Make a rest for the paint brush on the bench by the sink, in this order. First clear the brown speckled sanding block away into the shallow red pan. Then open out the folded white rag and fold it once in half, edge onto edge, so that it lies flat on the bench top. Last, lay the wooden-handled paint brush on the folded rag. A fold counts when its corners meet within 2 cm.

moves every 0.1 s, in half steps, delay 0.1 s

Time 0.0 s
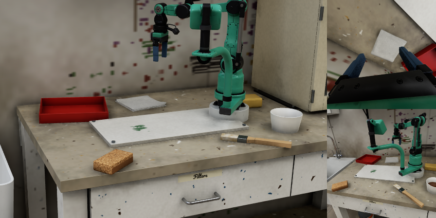C518 R497613762500600500463500407076

hold
R497502488500496502500
R495508468498492504500
R489514444496484506500
R484518423494478508500
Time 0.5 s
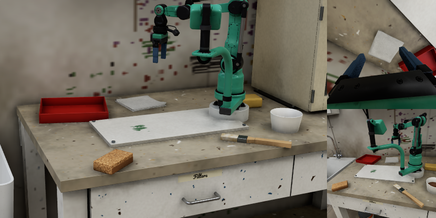C518 R496615756497600499469498405076

R480520407494472510500
R479522399493470512500
R479524397493470512500
R479524391493470512500
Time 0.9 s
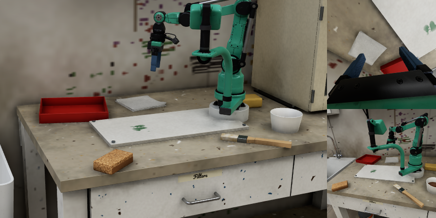C518 R492619735490599493490492401076

R479522395493470512500
R479522395493470512500
R479524395493470514500
R479524393493470514500
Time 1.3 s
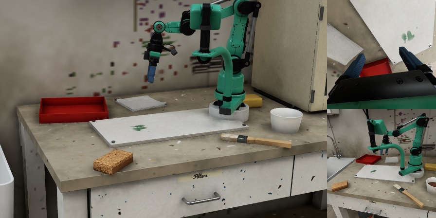C518 R487624712483597486513488402076

R479522393493470512500
R479522395493470512500
R477524393493470512500
R477524393493470512500
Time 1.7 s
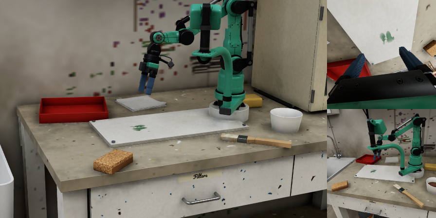C518 R483629689478595477535485408076

R479522395493470512500
R479522395493470512500
R479522395493470512500
R479524393493468514500
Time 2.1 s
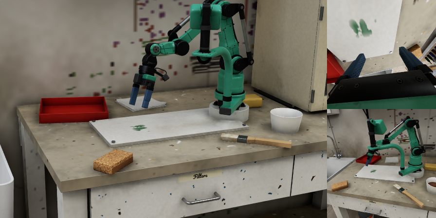C518 R479634667476591467556485418076

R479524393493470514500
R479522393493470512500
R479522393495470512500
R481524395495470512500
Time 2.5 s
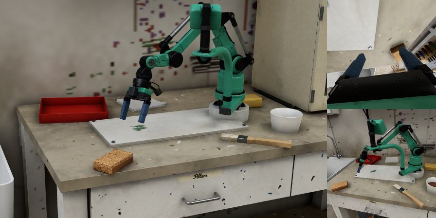C518 R475639644476588458574488434076

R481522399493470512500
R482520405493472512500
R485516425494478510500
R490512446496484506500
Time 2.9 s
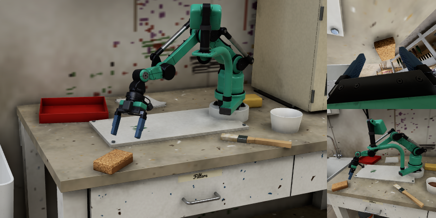C518 R472643625479584450586492450076

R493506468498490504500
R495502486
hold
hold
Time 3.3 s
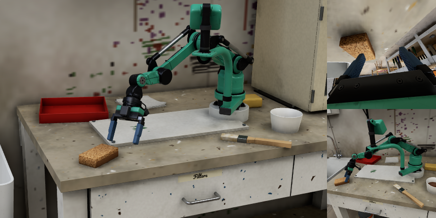C518 R471644620479583448588493454076

R500500502
hold
R492500506500502500500
R483500517500502502500
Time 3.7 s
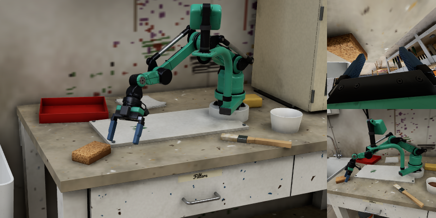C518 R470644621479583448588493453076

R469500529502504504500
R456500540504506504500
R450500544504506504500
R452500544504504506500
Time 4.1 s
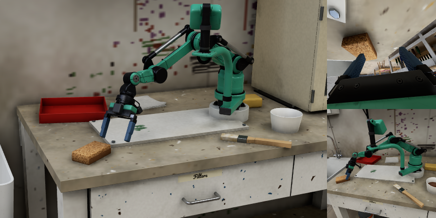C518 R462644629475583451587496450076

R460498538504504506500
R469498527
R483500517502502502500
hold
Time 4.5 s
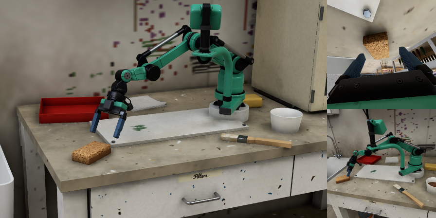C518 R455644635472584453586500448076

hold
hold
R492514494
R483530489498500500500
R481540485
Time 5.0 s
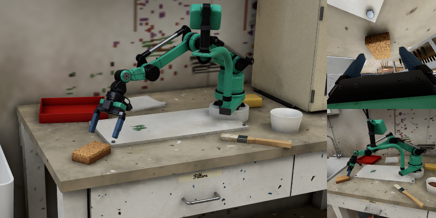C518 R454646634472584453586500448076

R481542481498498502500
R485538481
R491530482
R496516490
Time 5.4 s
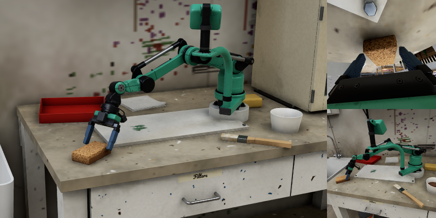C518 R451653631471583452586500449076

hold
hold
R500500500500500500460
R500500500500500500460
R500500500500500500460
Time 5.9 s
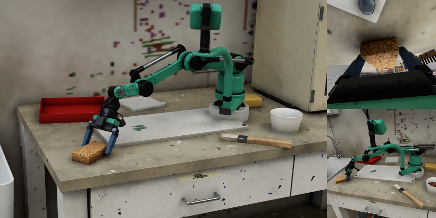C518 R450655630471583452586500449076

hold
R500500500500500500460
R500500500500500500490
R500500500500500500490
R500500500500500500490
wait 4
R500480500
R500458500
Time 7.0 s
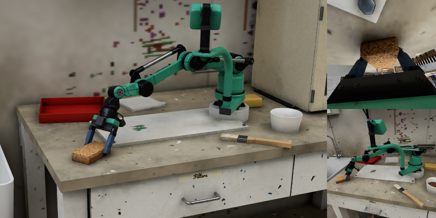C518 R450655630471583452586500449061

R498434508
R493422522500502500500
R485440555500506500500
R476472585498510500500
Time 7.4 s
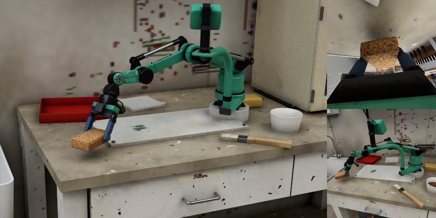C518 R449641633471583453586500448061

R471492603498510500500
R471500605500510500500
R471502605502510500500
R471502605502510500500
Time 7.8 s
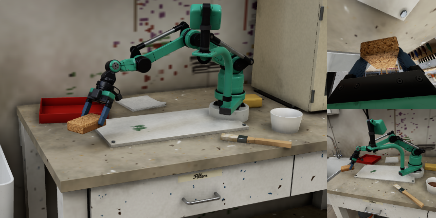C518 R443640655467583454581500442061

R471502605500510500500
R471502603500510500500
R471502603500510500500
R471502603500510500500
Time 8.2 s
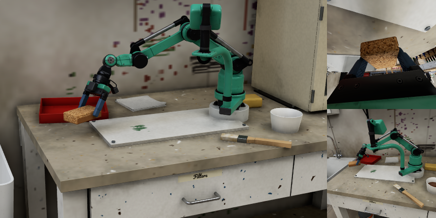C518 R437640677464583457577500436061

R471502605500510500500
R471502603500510500500
R471502601500510500500
R469500606502510500500
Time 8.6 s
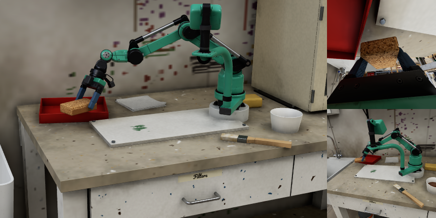C518 R431640699461583459572500431061

R471500603502510500500
R473504603500510500500
R474514595500508500500
R478526581500508500500
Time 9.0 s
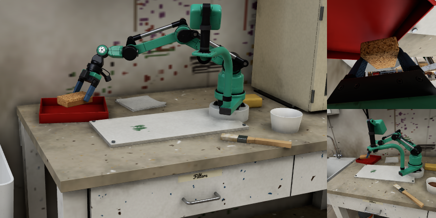C518 R425641721459583462567500426061

R486542549
R495554520
R498552504
R500542500500500500515
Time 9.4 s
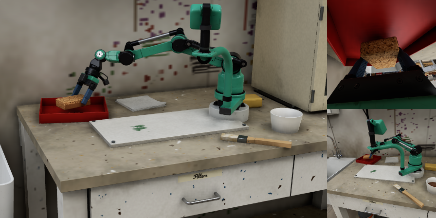C518 R422651730457583463565500424061

R500522500
hold
R500500500
hold
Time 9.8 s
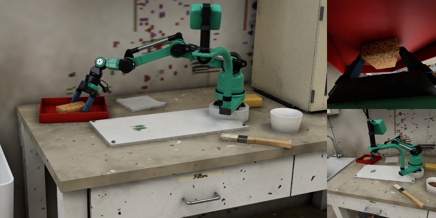C518 R422655730457583463565500424076

hold
R506484504
R515466511
R525446521502502498500
R537438528502502496500
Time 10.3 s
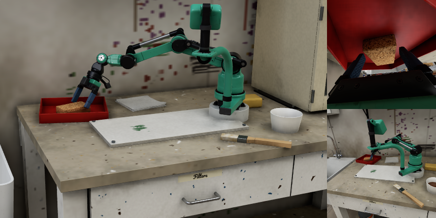C518 R425648733458583464565500424076

R558452537508502490500
R576476545513504483500
R590496550517508477500
R594508552517508475500
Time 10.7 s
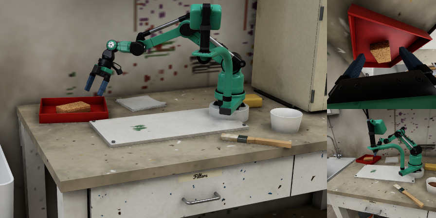C518 R440642742466590472562499421076

R594514552519508473500
R596516552519508473500
R594516552519508473500
R592514550519508473500
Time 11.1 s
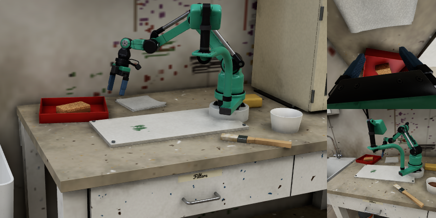C518 R460645752482597486557499418076

R586512548519508475500
R578512542515508477500
R562510533511506481500
R539506520507504488500
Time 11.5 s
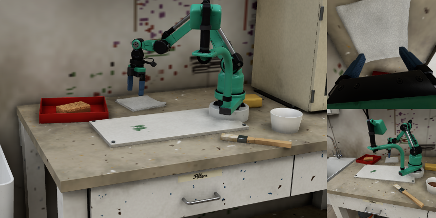C518 R477647761497600498552499415076

R519502511
R506500504502500498500
R500500500
hold
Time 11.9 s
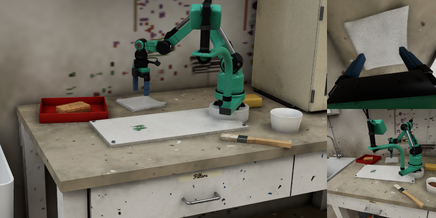C518 R479647763500600500552500414076

R500504500
R500520500
R500538500
R498544500
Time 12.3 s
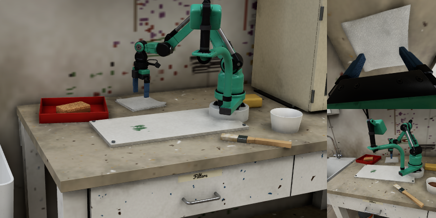C518 R479651763500600500552500414076

R498542500
R500530500
R500518500
R498506500500506500500
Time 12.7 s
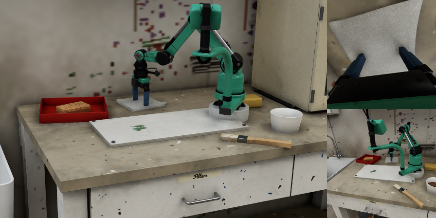C518 R479658763500600500552500414076

R498504498500514500500
R496504498500524500500
R494504496500532500500
R492504496500534500500
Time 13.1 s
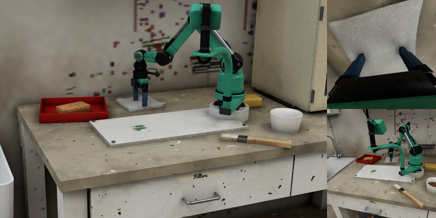C518 R478658762500600500538500408076

R492504496500536500500
R492504496500538500500
R492504496500540500500
R494504496500538500500
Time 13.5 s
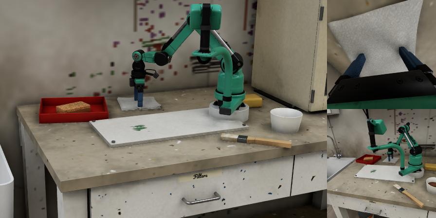C518 R477658761500600500512500401076

R494504496500538500500
R492504496500538500500
R492504496500540500500
R492504496500540500500
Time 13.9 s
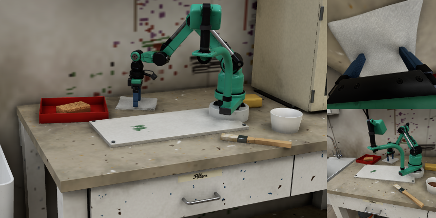C518 R475658761500600500485500401076

R492504496500538500500
R492504496500538500500
R492504496500538500500
R492504496500540500500
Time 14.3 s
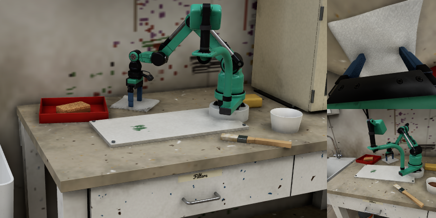C518 R474658760500600500460500409076

R492504496500540500500
R492504496500540500500
R492504496500538500500
R492504496500538500500
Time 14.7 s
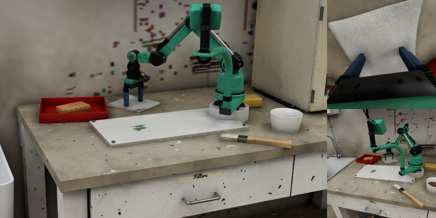C518 R472658759500600500436500423076

R492504496500538500500
R492504496500540500500
R492504496500540500500
R492504496500536500500
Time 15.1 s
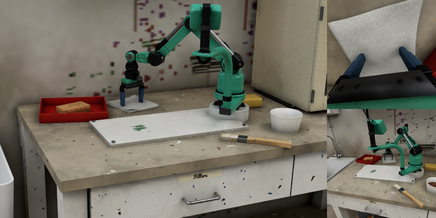C518 R470658759500600500418500443076

R492504498500532500500
R494504498500524500500
R496504498500518500500
hold
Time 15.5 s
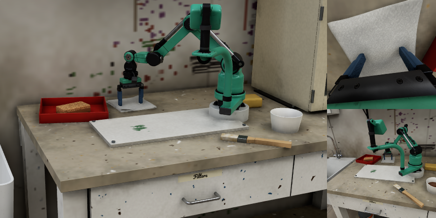C518 R469658758500600500409500459076

hold
hold
R500488500
R496470498500502500490
R473466485500502502461
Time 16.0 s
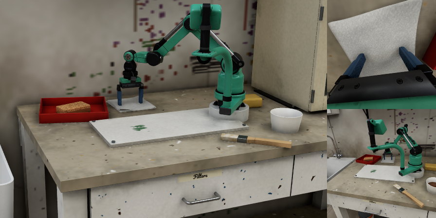C518 R469656758500600500408500460076

R449472472498500506500
R436488465496500508500
R440504467496500506500
R461520480
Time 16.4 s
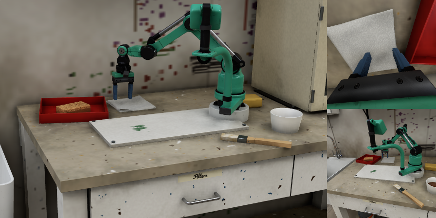C518 R459652752496600498408496461037

R486528493500500502500
R498524498
R502518500500500500491
R504512502
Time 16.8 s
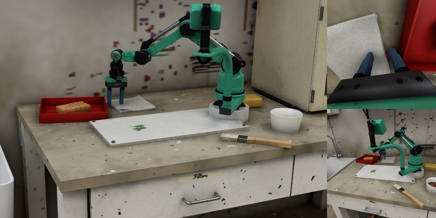C518 R455656751495600498408495461037

R506508504500500500481
R506504504
R508502504500500500491
R510502504
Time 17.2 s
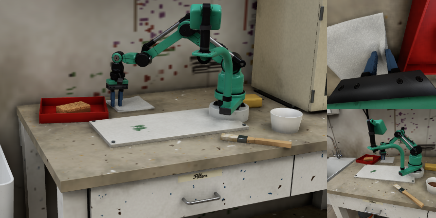C518 R456657751496600498408495461010

R510502504500500500495
R508502506500500500495
R508502506
R508502504
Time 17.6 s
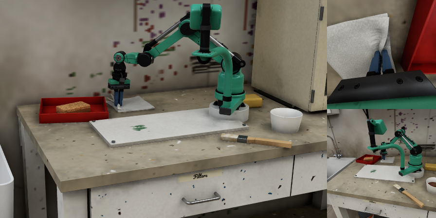C518 R458657752495600498408495461004

hold
R502502500500500500490
R502500500
R502490500
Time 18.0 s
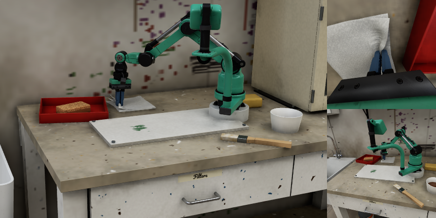C518 R459657752495600498408495461003

R504482502
R504474502
R506472502
R504480502
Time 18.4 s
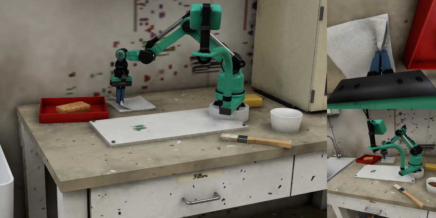C518 R460653753495600498408495461003

hold
hold
hold
R512488505498500506500
R525474511494500510500
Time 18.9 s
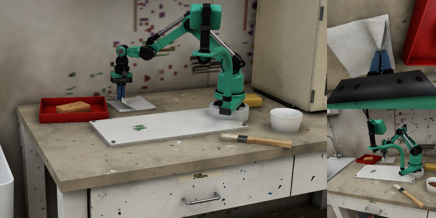C518 R460651753495600498408495461003

R541460518493500514500
R555452523493500516500
R567454529493500516500
R576462535495500514500
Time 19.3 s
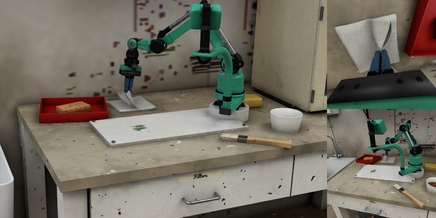C518 R470643757484599493409483461003

R582472536495500514500
R586482538495500512500
R584492536495500512500
R588502538495500512500
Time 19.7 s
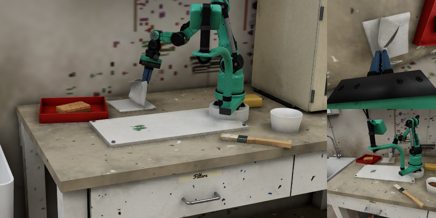C518 R488637765474596489412472462002

R586512538494500510500
R584522536494500510500
R580534534495500512500
R574544533495500514500
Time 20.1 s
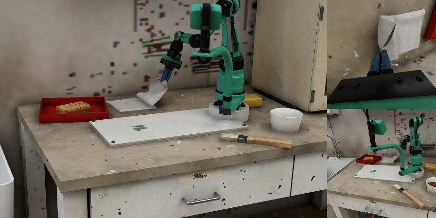C518 R506640773466593485415463464002

R559554527495500514500
R545560520495500514500
R529552513494500510500
R516538507496500506512
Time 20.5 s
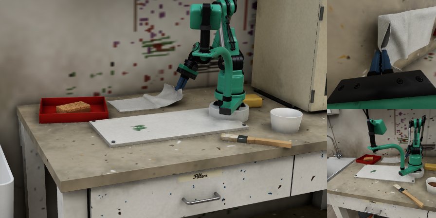C518 R517652778456588482419452465002

R506520502
hold
R500500500
hold
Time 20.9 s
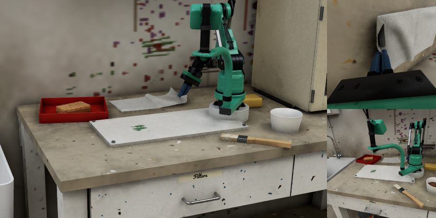C518 R519655778454587481420450466011

hold
hold
R504500504502500496500
R510498506506500490500
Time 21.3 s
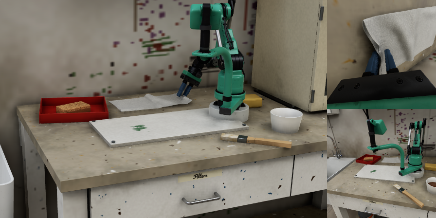C518 R519655778455587481420451466014

R514498505507500484500
R514498505507500482500
R514498505507500484500
R514498507507500484500
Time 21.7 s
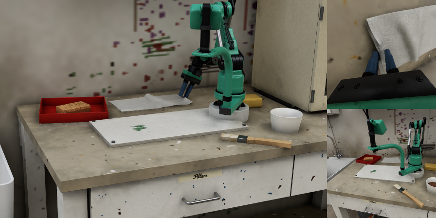C518 R522655780465592485415462464014

R514488507507500484500
R512478505505500484500
R508468504504500490500
R504466500
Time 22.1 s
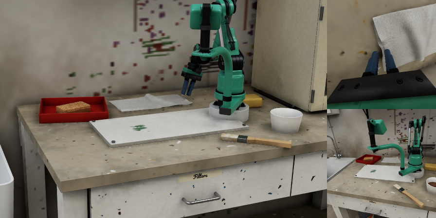C518 R524652781476596489411473462014

R500476500
R500492500
hold
hold
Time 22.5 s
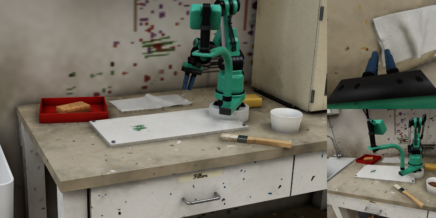C518 R525648781476597490411474462014

R496500502502492500525
R490500502504484498500
R486502505504476498500
R484502505506470498500
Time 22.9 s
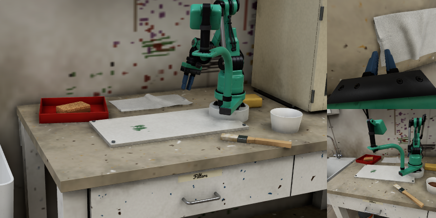C518 R523648781478597489415476452031

R482502505508466498500
R480502507508462498500
R478502507508462498500
R478500507508462498500
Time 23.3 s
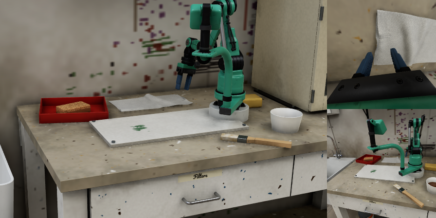C518 R519648783482598489429480433039

R480500507508464498500
R480502507508462498500
R480502507508462496500
R480502507508462496500
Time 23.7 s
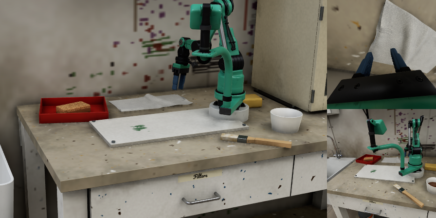C518 R515649784488599491452486413039

R480502507508464498500
R478502507508462498500
R478500507506462498500
R480500507506464498500
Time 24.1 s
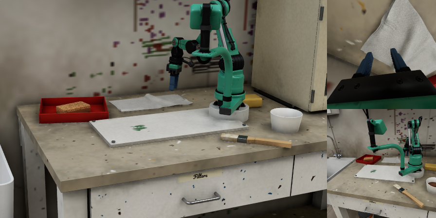C518 R510649786492600494478492403039

R480502509508464498500
R478502509508462498500
R480502507508464498500
R480502507508464498500
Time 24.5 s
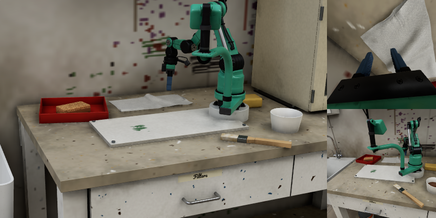C518 R506649787495600498505498400039

R480502509508462496500
R478502509508462496500
R480508507508466498500
R482518505506470498500
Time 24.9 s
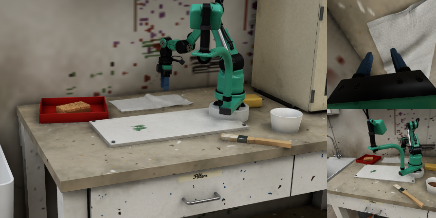C518 R501650789498600502531503405039

R488528503504482500500
R496534502502494500500
R500530500
R500520500500500500491
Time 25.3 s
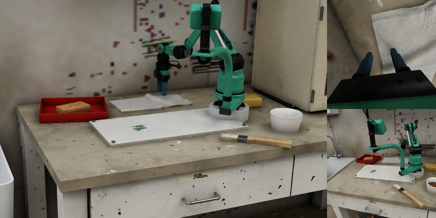C518 R500656790498600504540505408039

R502510498
R504506494500500500480
R504504492
R504504490500500500473
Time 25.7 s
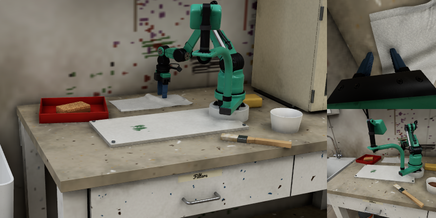C518 R500658788498600504540504408020

R504504490
R506504490500500500495
R506504490500500500495
R506502490
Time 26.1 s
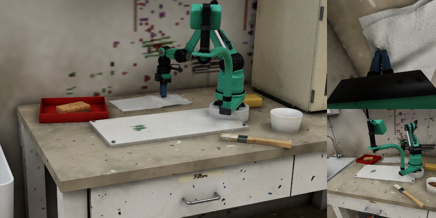C518 R501658786498600504540504408003

R504502492
hold
R502502498
R502500498
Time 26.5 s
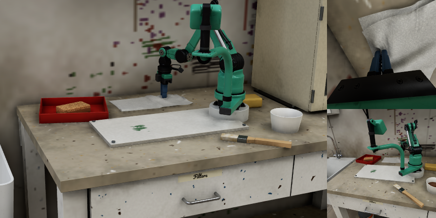C518 R502658785498600504540504408003

R502490498
R500480498
R502474496
R502472494
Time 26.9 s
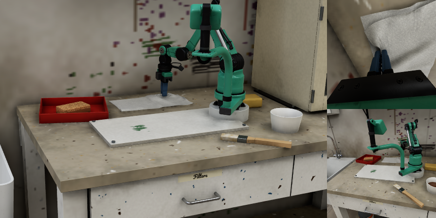C518 R502654785498600504540504408003

R502482496
hold
hold
hold
R505484488502500498500
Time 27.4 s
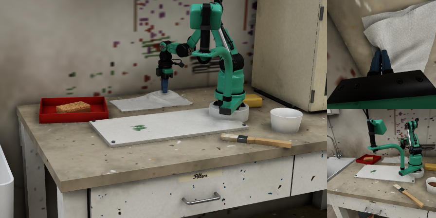C518 R502652784498600504540504408003

R511466473504500494500
R518452455506502492500
R525444439508502492500
R531446425508500492500
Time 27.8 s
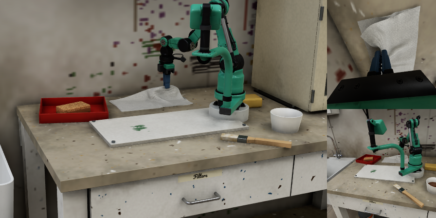C518 R506643775503600508539506408003

R534458416506500492500
R538472408506502494500
R540484406506502494500
R540496404506500494500
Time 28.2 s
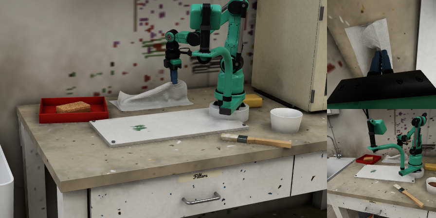C518 R514636756509599513539509408003

R538510404504500492500
R538524406504502492500
R536536412506502492500
R529550427506500492500
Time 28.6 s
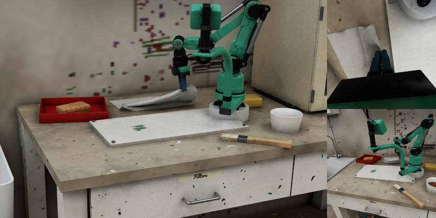C518 R522640737514597518539511409003

R521558443506500492500
R516554461504502494500
R511544475502502496512
R504526490500500496500
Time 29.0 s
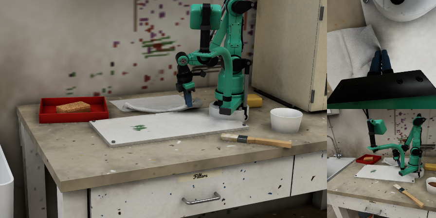C518 R525651728518596521539512409003

R500510496500500498500
hold
R500500500
hold
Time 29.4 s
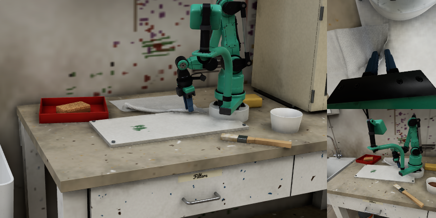C518 R525652728519596521539512409015

R500500500
R506500490
R511500475496500498500
R513488471
R511474475496500498500
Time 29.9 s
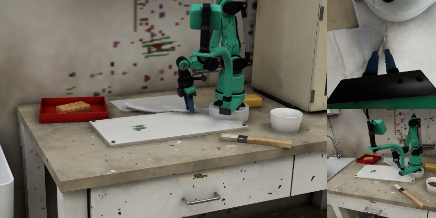C518 R527652724520596519539510409015

R507468484
R502470494
R500480500
hold
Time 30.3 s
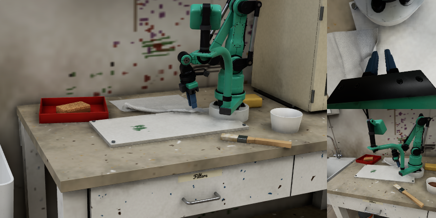C518 R528646722520596518539509408015

hold
R500500500
hold
R500500500500500500525
R492500504500504500500
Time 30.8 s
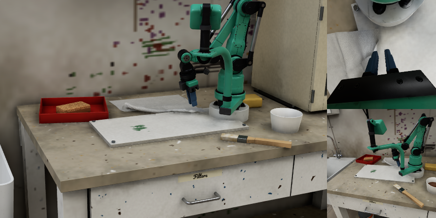C518 R528645722520596518539509408015

R485502513500512502500
R475504523498522506500
R465504530498528508500
R458504536500532508500
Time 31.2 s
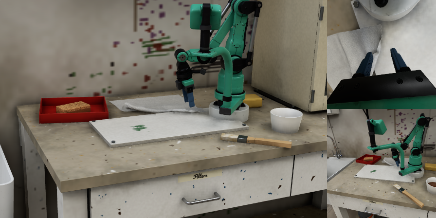C518 R523646726519597514526509404040

R456504538500536508500
R454506538500536510500
R456506538500536510500
R456504538500536510500
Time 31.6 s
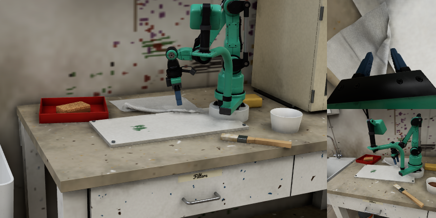C518 R513647734516598510499510401040

R454504538500536510500
R454504538500536510500
R454506538500536510500
R454506538500536510500
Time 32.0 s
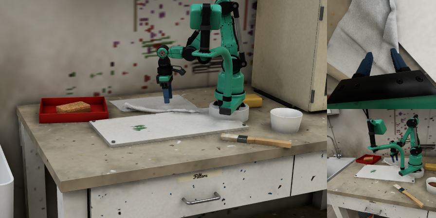C518 R504648742511599506472509405040

R454504540500536510500
R456504538500536508500
R454504538500536508500
R458512536500532510500
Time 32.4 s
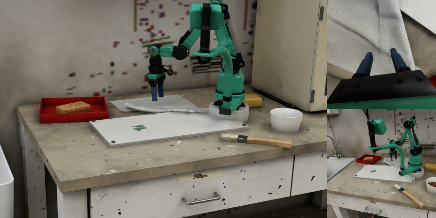C518 R495649750507600504450507414040

R464520534500528508500
R475528521500520506500
R488534509
R498530500
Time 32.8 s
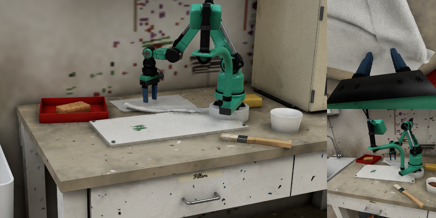C518 R488655755502600503435504424040

R500520500500500500491
R498512498
R498508496500500500480
R496504492
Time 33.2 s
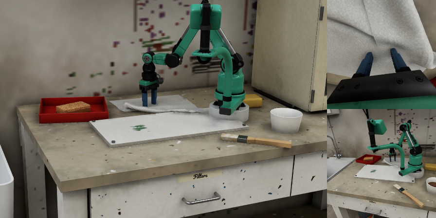C518 R488658755502600503435504424031

R494504492500498500490
R494504492
R494504490500500500495
R492504490500500500495
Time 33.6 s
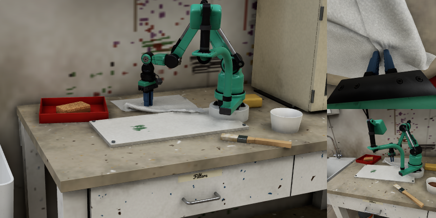C518 R487658753502600503435504424002

R492502490500500500495
R494502492
hold
R498502498
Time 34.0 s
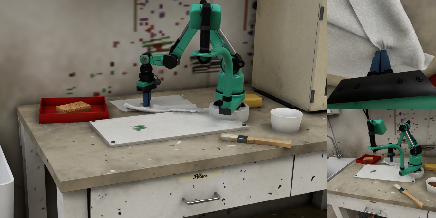C518 R485658752502600503435504424002

R498500498
R498492498
R500482498
R498474496
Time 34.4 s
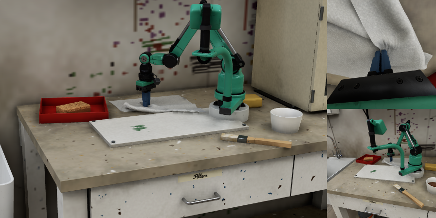C518 R485656752502600503435504424002

R496472496
R498480496
hold
hold
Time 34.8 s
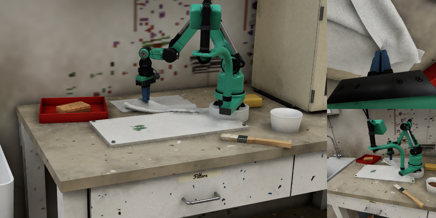C518 R485652751502600503435504424002

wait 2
R500492496502494500500
R500484490504486498500
R499478484506476498500
R499472480508470500500
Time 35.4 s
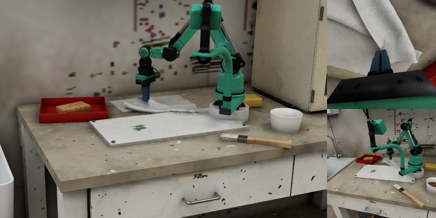C518 R485650750503600505440506420002

R499466474510468500500
R498462466510466498500
R496464454510466498500
R495468444510466500500
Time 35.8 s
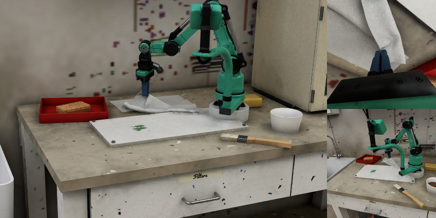C518 R484642743502599513461512409002

R493474436510464500500
R493482432510466498500
R493494428510466498500
R493504430510466498500
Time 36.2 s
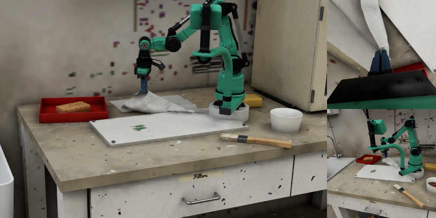C518 R483637729499598520485520403002

R493516432510464498500
R493526440510466500500
R494536446508466500500
R494542456508466498500
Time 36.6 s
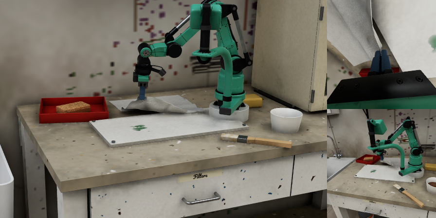C518 R481641716493596527510528404002

R496546466510466498500
R499546476510468498500
R499536486506476500500
R498526494504484500513
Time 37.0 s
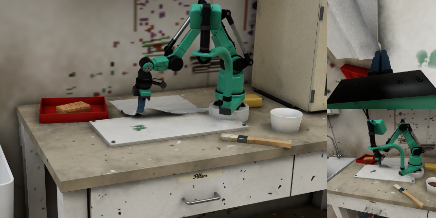C518 R481651709488594531533533412002

R500512498
hold
R500500500
hold
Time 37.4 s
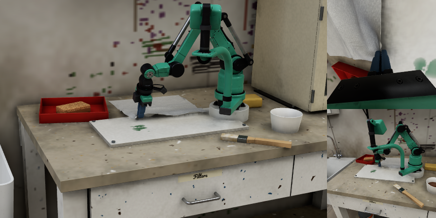C518 R481653709487594532537534414010

hold
R500500498
R505498486494500498500
R511494473488498495500
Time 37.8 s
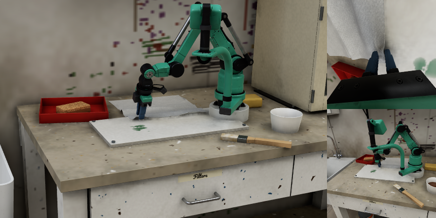C518 R481653708487594530537533413015

R513490471484500493500
R511488477484500493500
R504486490482500491500
R500482500478500491500
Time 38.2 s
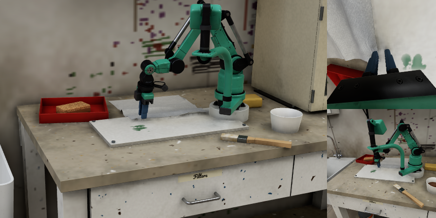C518 R483651703493598518539520410015

R498482504478500491500
R498482504480500491500
R498484504484500493500
R498488502488500495500
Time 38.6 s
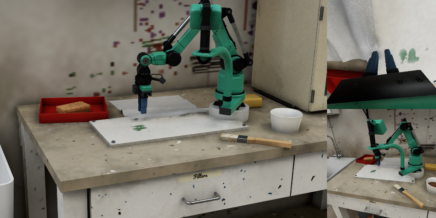C518 R482647704499600503539504408015

hold
hold
R500500500498500500500
hold
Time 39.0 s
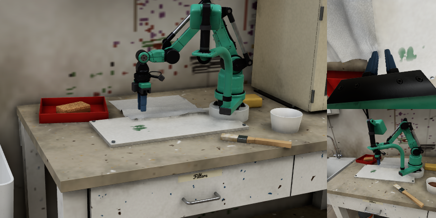C518 R482646704500600500539500408015

R500500500500500500500
R502502502500500500525
R505514512500504500500
R507526522500508500500
R507534520500508500500
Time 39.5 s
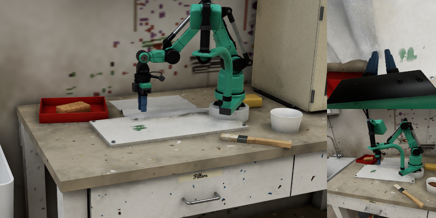C518 R483648706500600500538500407034

R504532510
R502524504
R500518502500500500490
R498512504
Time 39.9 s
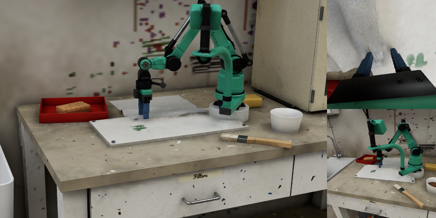C518 R484654708500600500535500406040

R498508506500500500480
R496504508
R496504510500502500471
R496504508
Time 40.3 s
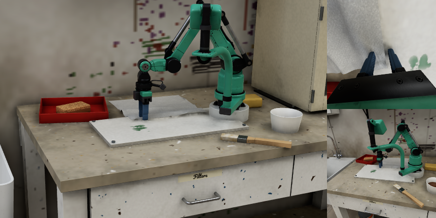C518 R483655709500600500535500406011

R496504510500500498495
R494504510500500500495
R496504510500500500500
R496504508
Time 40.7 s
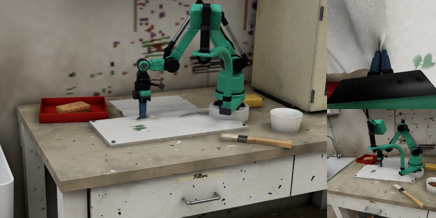C518 R482655711500600500535500406003

R498504506
hold
R498500502
R498484506
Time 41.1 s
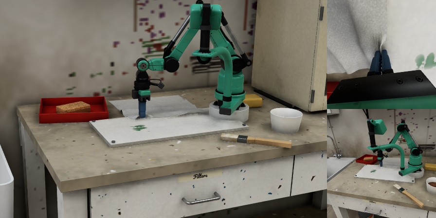C518 R482655712500600500535500406003

R495466512498500500500
R489448525496500498500
R484438541496500498500
R477442559496498498500
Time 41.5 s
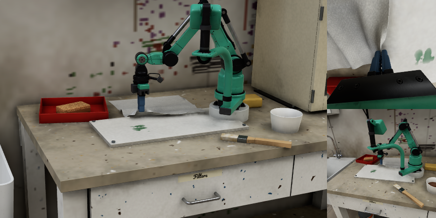C518 R480647716501600498535498406003

R471450573
R468464580496500500500
R466476584
R464490588498500498500
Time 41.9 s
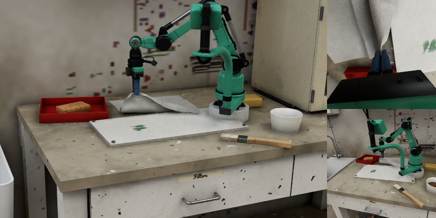C518 R474637732502600495535495407003

R464502588498500498500
R464514590496500498500
R466526586
R468538578498500500500
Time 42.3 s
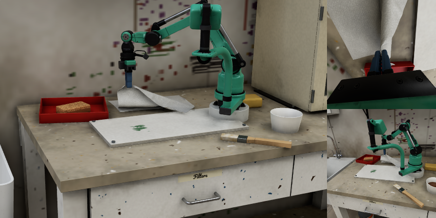C518 R467638750503600492535492407003

R471550571496500500500
R477560557496500498500
R484562543498500498500
R489552527498498500500
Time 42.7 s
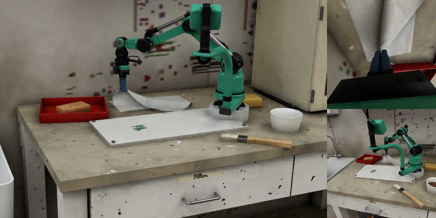C518 R461650764504599490535489407003

R495540514498500500512
R498522504
hold
hold
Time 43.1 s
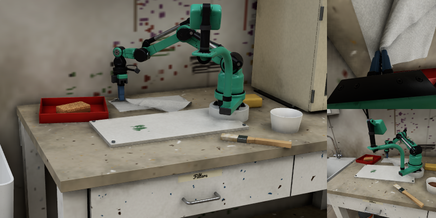C518 R460657767504599489535488407003

hold
hold
R498498500
R498498504506500502500
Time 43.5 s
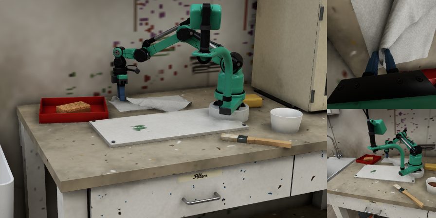C518 R460656767504599489535488407015

R496498508510500504500
R497498512514500505500
R495498512516498507500
R495498512516498507500
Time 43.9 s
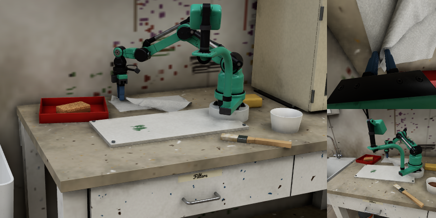C518 R459656769501600498536498407015

R495498512516500505500
R497498512516502505500
R497494512516500507500
R495484512516500505500
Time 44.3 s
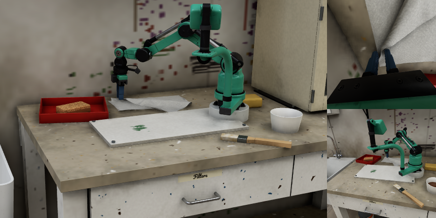C518 R458655772496599510536511407015

R496474508512500503500
R498468504508500504500
R500468502
R500480502
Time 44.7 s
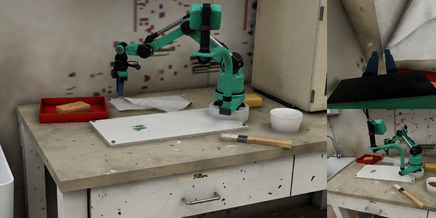C518 R458649773494598517535518408015

R500492500
R500498500
hold
R502502500500502500525
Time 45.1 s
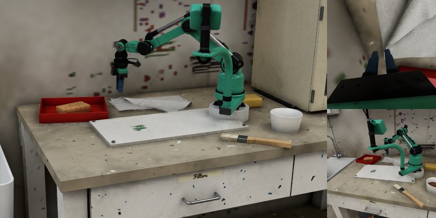C518 R458648773494598516535518408015

R510502494498506500500
R519500485498514500500
R531500477496522500500
R541502468494528500500
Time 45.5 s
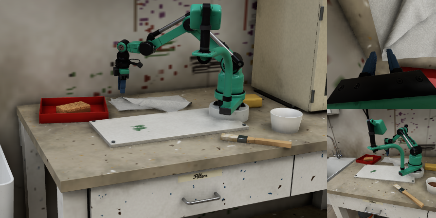C518 R462648770495599515526516405040

R546502464494532500500
R548502462494536500500
R550502462494536500500
R550502462494536500500
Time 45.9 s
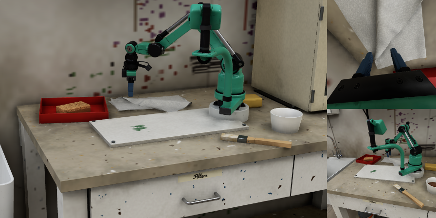C518 R472649762498599512502512401040

R550502462494536500500
R550502462494536500500
R550502460492536500500
R550502462492536502500
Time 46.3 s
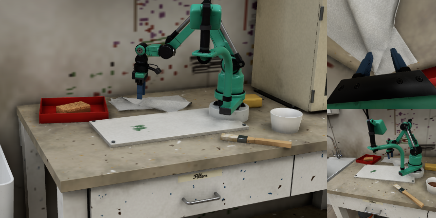C518 R483649754500600508475507403040

R550502462494536502500
R550500462494536500500
R548500462494536500500
R548504462494536500500
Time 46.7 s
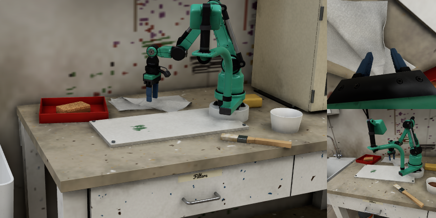C518 R493649746500600503450503413040

R544512466494532500500
R539520470494528500500
R521530483496516500500
R508534494
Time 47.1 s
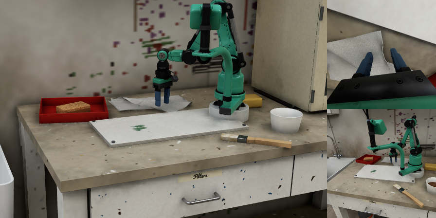C518 R501654740499600500434500424040

R502526498
R500516500500500500491
R500512502
R502508506500500500480
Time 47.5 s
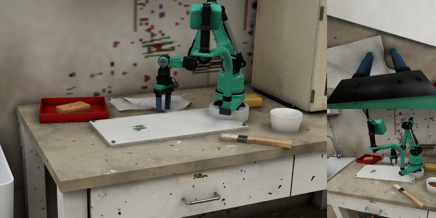C518 R501658740499600500434499425036

R506504508
R506504508500500500490
R506504508
R506504508500500500495
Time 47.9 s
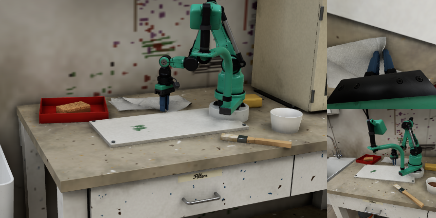C518 R502658741500600500434500425009

R508504510500500500495
R508504510
hold
R502504504
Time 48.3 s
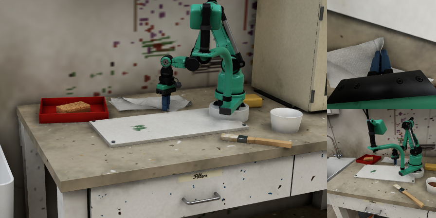C518 R504658743500600500434500425002

R500502500
hold
R500502500
R500500500
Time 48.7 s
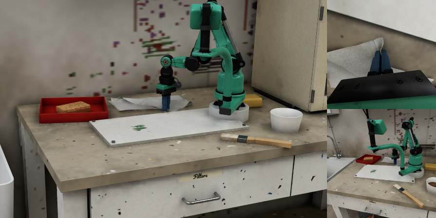C518 R504658743500600500434500425002

hold
hold
hold
R500490502500494500500
R502478506498486500500
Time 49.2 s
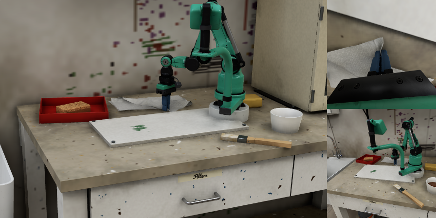C518 R504658743500600500435500424002

R503466514496478500500
R503456520496472500500
R505454532498470500500
R506458542498468502500
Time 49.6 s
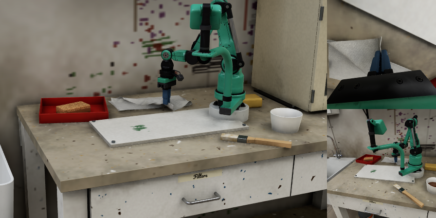C518 R504650746500600497449498414002

R508462554496466502500
R511468562496466500500
R511478568496466500500
R511488572496466500500
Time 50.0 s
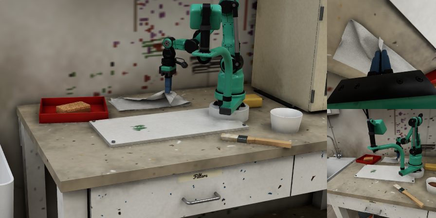C518 R506642758500600495471495405002

R511498574496466500500
R511508572498466502500
R511518568498466502500
R511526564498464500500
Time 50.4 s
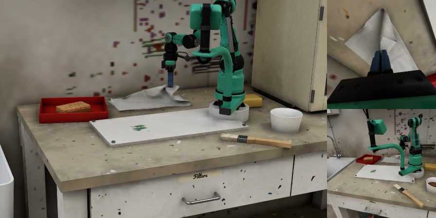C518 R509643773501600492495492400002

R508534554496464500500
R508540546496466500500
R506542534498468500500
R503540522498472500500
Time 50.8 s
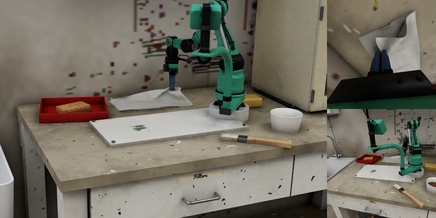C518 R511650784503599489520489403002

R503534512498478500500
R502522508498486500513
R500512504500492500500
hold
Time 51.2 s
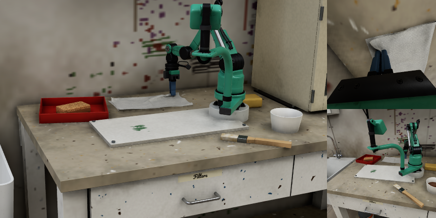C518 R511656787504599488533488407002

hold
hold
hold
hold
R498498504504500502500
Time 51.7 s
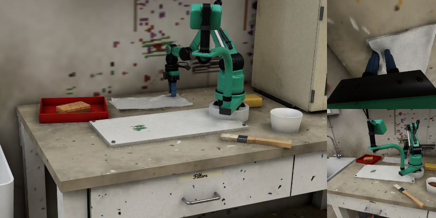C518 R511657787504599489534488407015

R496498508510500506500
R496498510514500505500
R497498512516500505500
R497498512516500505500
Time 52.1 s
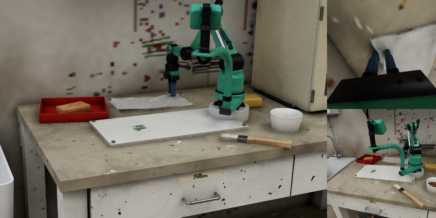C518 R510656789501600498534498406015

R495496512516500507500
R495496512516500507500
R497496512516500505500
R496486510516500505500
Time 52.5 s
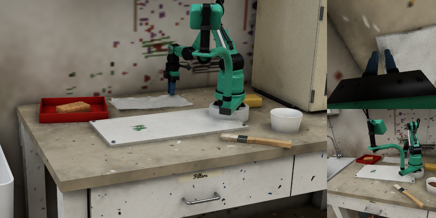C518 R509655791496599510534511407015

R496474510514500505500
R498468506
R498468502
R500480500
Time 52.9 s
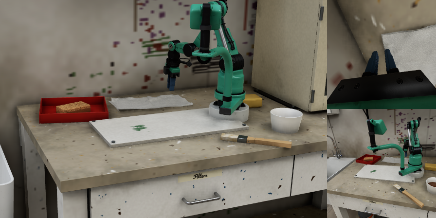C518 R509649793494598516534517408015

R500492500
hold
hold
R503484488
R503472474498502500540
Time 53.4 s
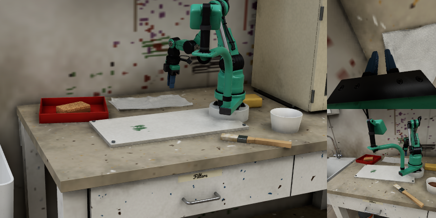C518 R509648792494598516534517408015

R484474451492506502540
R457484432484508507540
R442490419478510507540
R436494409474512507540
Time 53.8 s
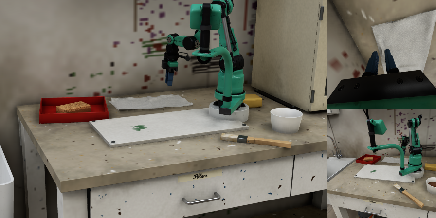C518 R503643781492599509529511405023

R440494407472512505540
R447492402472512503522
R455488398472512499500
R459486396472512495500
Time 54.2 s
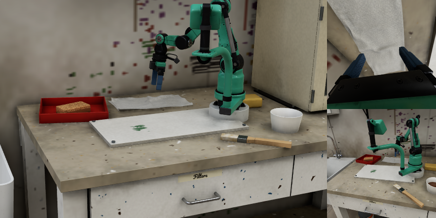C518 R492642761489599491521493402076

R467488393474510491500
R475488391473510489500
R485488391473510487500
R493490390475508485500
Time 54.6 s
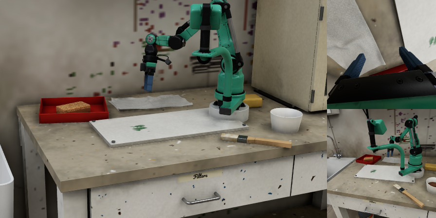C518 R485639738494596473512474404076

R501492388477508481500
R509492389477506477500
R517494389479506475500
R525496391481504473500
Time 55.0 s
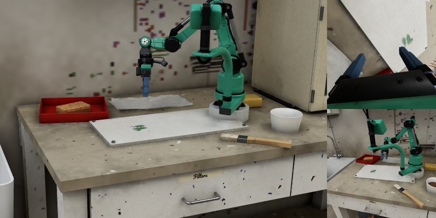C518 R486637714506590457502457410076

R533496396485502471500
R541498398486502467500
R550502402488502464500
R556504407492500464500
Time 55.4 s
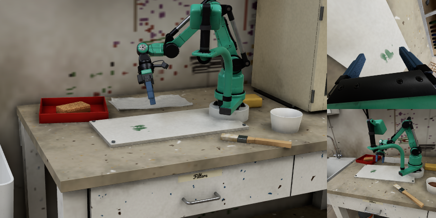C518 R494636692525582448489449415076

R562506413496498464500
R568508419498496462500
R571510429500494462500
R571512437504492464500
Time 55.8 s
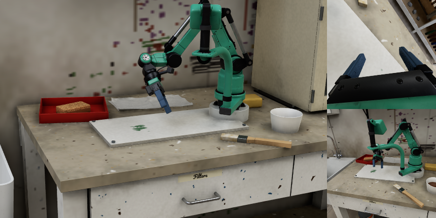C518 R507638674546571447477452415076

R576516444508492466500
R578518450510492465500
R576518458513490467500
R576518464513488467500
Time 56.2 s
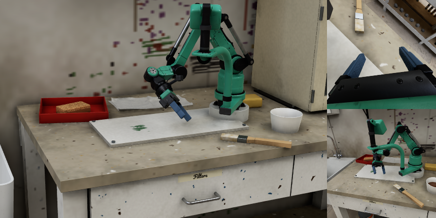C518 R523641663566560455472464411076

R577520470515488469500
R577522476517486471500
R569524481517486475500
R559522487515490479500
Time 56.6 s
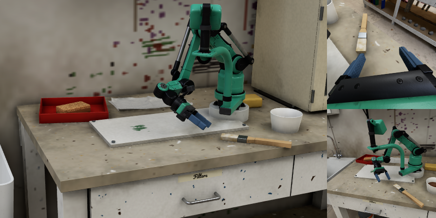C518 R540646657582548468475480405076

R544524494511492485500
R528524499508494492500
R512514499
hold
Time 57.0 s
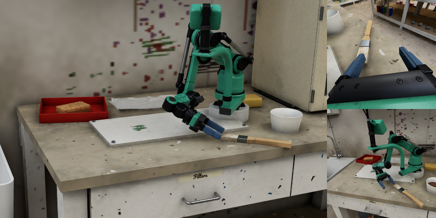C518 R548650656588542476479490403076

hold
R498506500
R500510500
R500510500500500498500
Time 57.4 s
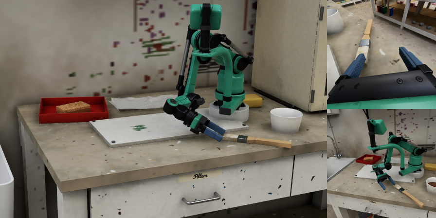C518 R548652656587542476478490403076

R500508500
R498508500
hold
hold
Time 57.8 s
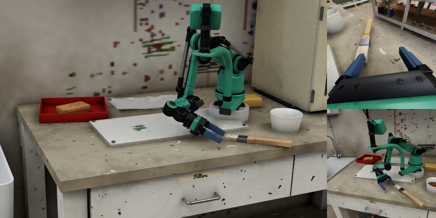C518 R548652656588541477478492403076

hold
R500506498496500504500
R496504496496500506500
R488504495498500508500
R482504493498502510500
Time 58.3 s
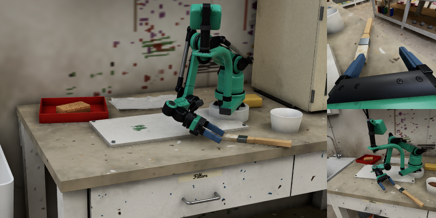C518 R547652655588543477479491403076

R476504491498502510500
R472504491498502510500
R474504491498500510500
R476504491498500510500
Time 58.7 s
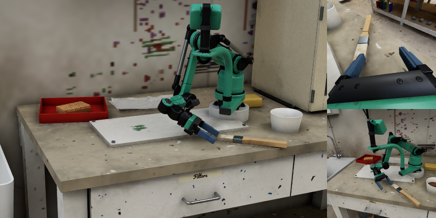C518 R542652654585548477478491403076

hold
hold
hold
R498496498
R502488500
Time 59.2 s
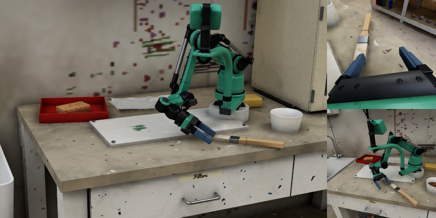C518 R540652653584549477478491403076

R522488507498502498500
R543494512498504494500
R534502508
R512510503498500498500
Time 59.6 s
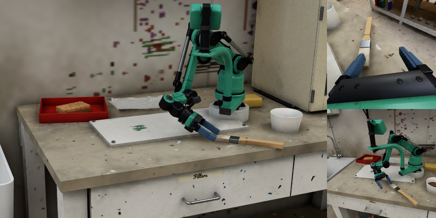C518 R546650655584547475476490403076

R502512500
R498510500
R494508498500500502500
R488506497500502506500
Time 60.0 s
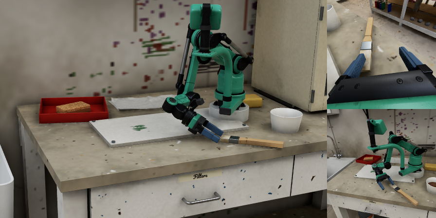C518 R546652655585546475477490403076

R478506493500502510500
R467506489501502514500
R457506486501502518500
R449506482503502520500
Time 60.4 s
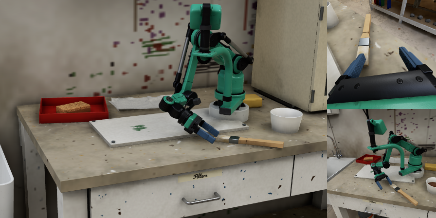C518 R541652653582552475476491403076

R441506481503504522500
R437506481503504524500
R437506481503504524500
R435506479503502524500
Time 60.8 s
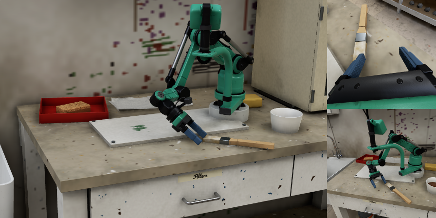C518 R530652650574562475475491403076

R435506479503502524500
R437506481501504524500
R443506485501504522500
R453506486501502520500
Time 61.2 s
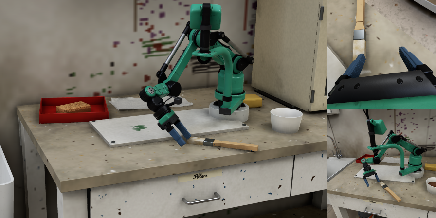C518 R516653646562575477475491404076

R463506488501500516500
R474504491
R486492495498500506500
R496480498498502504482
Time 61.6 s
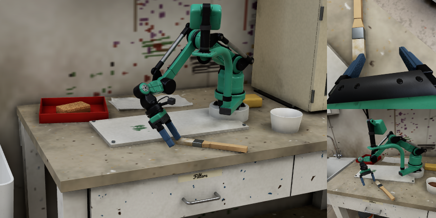C518 R509653644556580478475491404076

R514480507500502500500
R533488519504502498500
R549490528508502496500
R558490531512504493500
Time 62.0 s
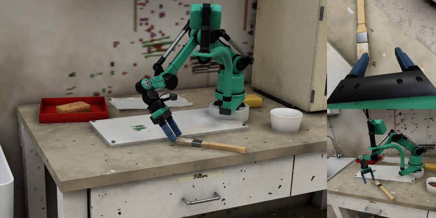C518 R514649646556580478473493404058

R551492528510504494500
R537494520508502494500
R519496511
R506498504
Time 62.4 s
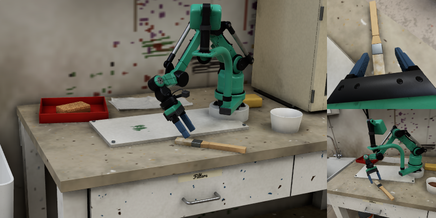C518 R523648652559579482471500404058

hold
hold
R508512502500502498500
R516524503498504496500
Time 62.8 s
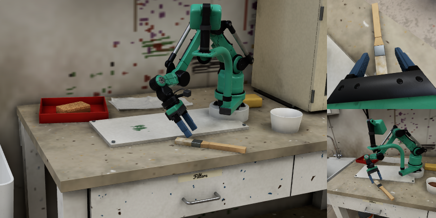C518 R524648652559578482471500404058

R522532503498506494500
R522532501498506494500
R516530501498504496500
R510524502
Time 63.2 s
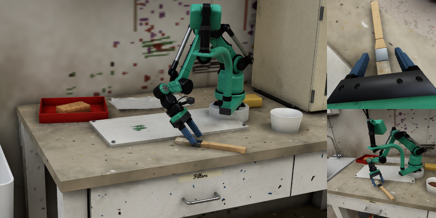C518 R528655652561576478467500406058

R504512500500500498500
hold
hold
R500500502500500500460
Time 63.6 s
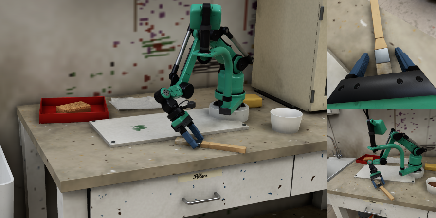C518 R529656652562575478467500406058

R500500502500500500460
R500500500500500500460
hold
R500500500500500500460
R500500500500500500471
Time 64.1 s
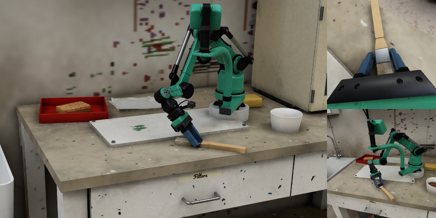C518 R529656652562575478467500406029

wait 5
R500480500
R496460502500502500500
R480450511500510500500
R461450522500520500500
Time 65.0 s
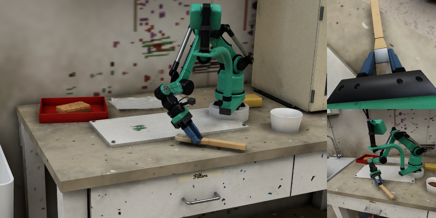C518 R528651653562575478466500406029

R445464533500530500500
R436482541500536500500
R432492547500538500500
R436496549500536500500
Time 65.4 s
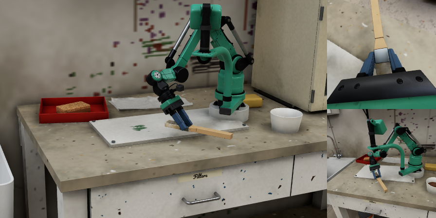C518 R516645660555575464446500416029

R438498551500536500500
R440500555500536500500
R445500559500536500500
R449500560502536500500
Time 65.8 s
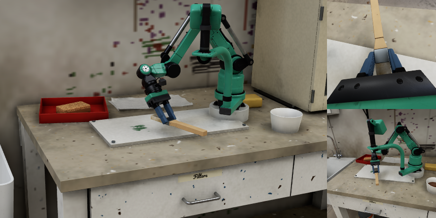C518 R503644672544575451425500434029

R453500562502536500500
R455500566500538500500
R457500570500538500500
R461500572500536500500
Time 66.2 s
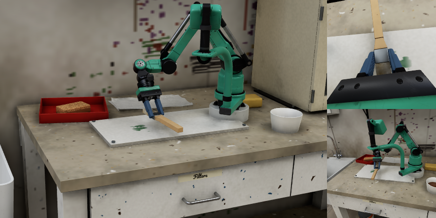C518 R493644686529575441410500457029

R467500572500536500500
R469500575500536500500
R474500577502536500500
R480500577502536500500
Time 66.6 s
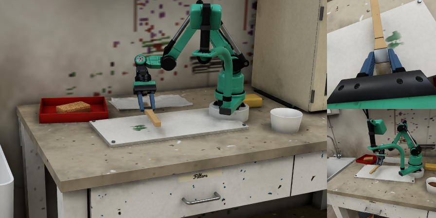C518 R486644701512575435402500482029

R484500579500538500500
R488500579500538500500
R492500578500536500500
R496500580500536500500
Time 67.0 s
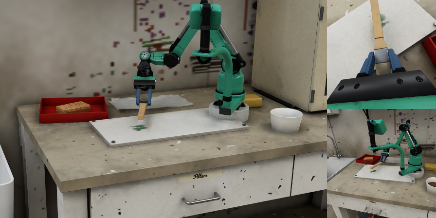C518 R483644718494575435400500510029

R500500580500536500500
R504500582502536500500
R510500578502536500500
R514500579500538500500
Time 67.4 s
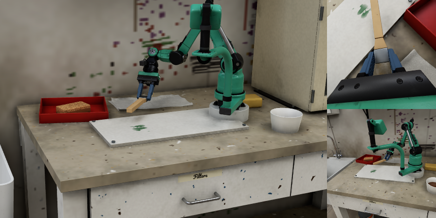C518 R483644736477576439407500536029

R518502579500536500500
R522502577500536500500
R527504575500536500500
R531506575500536500500
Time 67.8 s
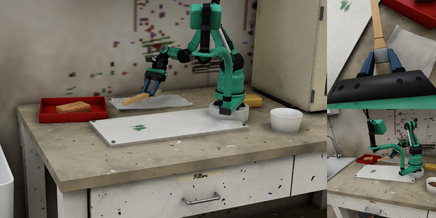C518 R487644752461575447420500560029

R533508573500536500500
R535512568500536500500
R528528553500528500500
R520544535502518500500
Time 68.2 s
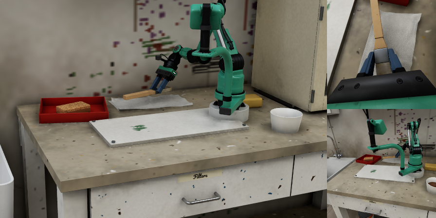C518 R495647767448575459438500579029

R511544518502508498500
R504536506500504498517
R500520500
hold
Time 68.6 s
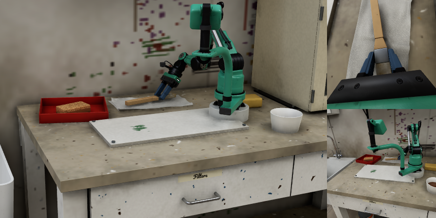C518 R497655771446576463443500582029

R500500500
hold
hold
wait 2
R502482502
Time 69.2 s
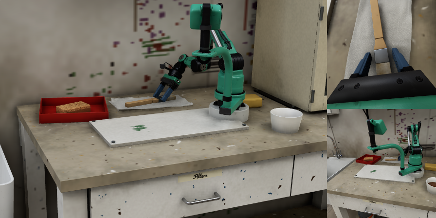C518 R497656771446576463443500582046

R506460504500500500530
R510434504
R514416501
R518406493
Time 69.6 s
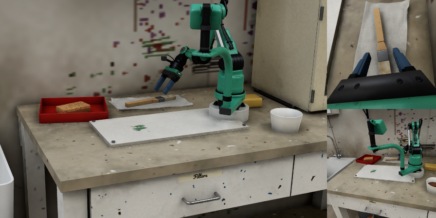C518 R499643771446576463443500582071

R519406483
R521410477
R519416477
R515436483
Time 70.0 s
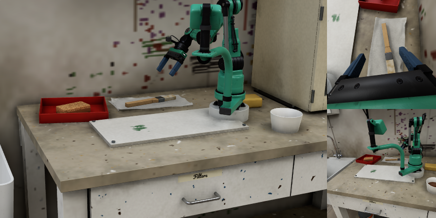C518 R503624767446576463443500582076

R509456488
R504478494
hold
hold
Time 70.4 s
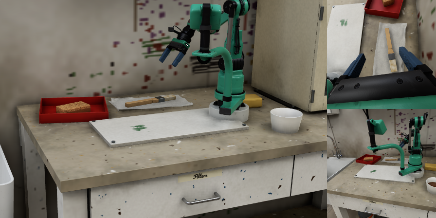C518 R504618766446576463443500582076

R500500500
hold
hold
hold
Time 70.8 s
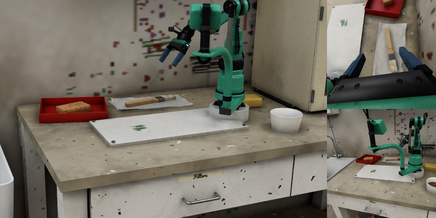C518 R504618766446576463443500582076

hold
hold
hold
hold
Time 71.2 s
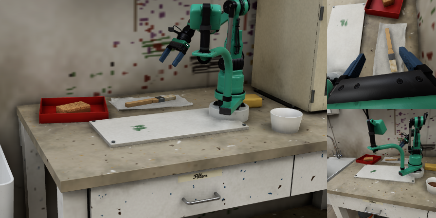C518 R504618766446576463443500582076

done
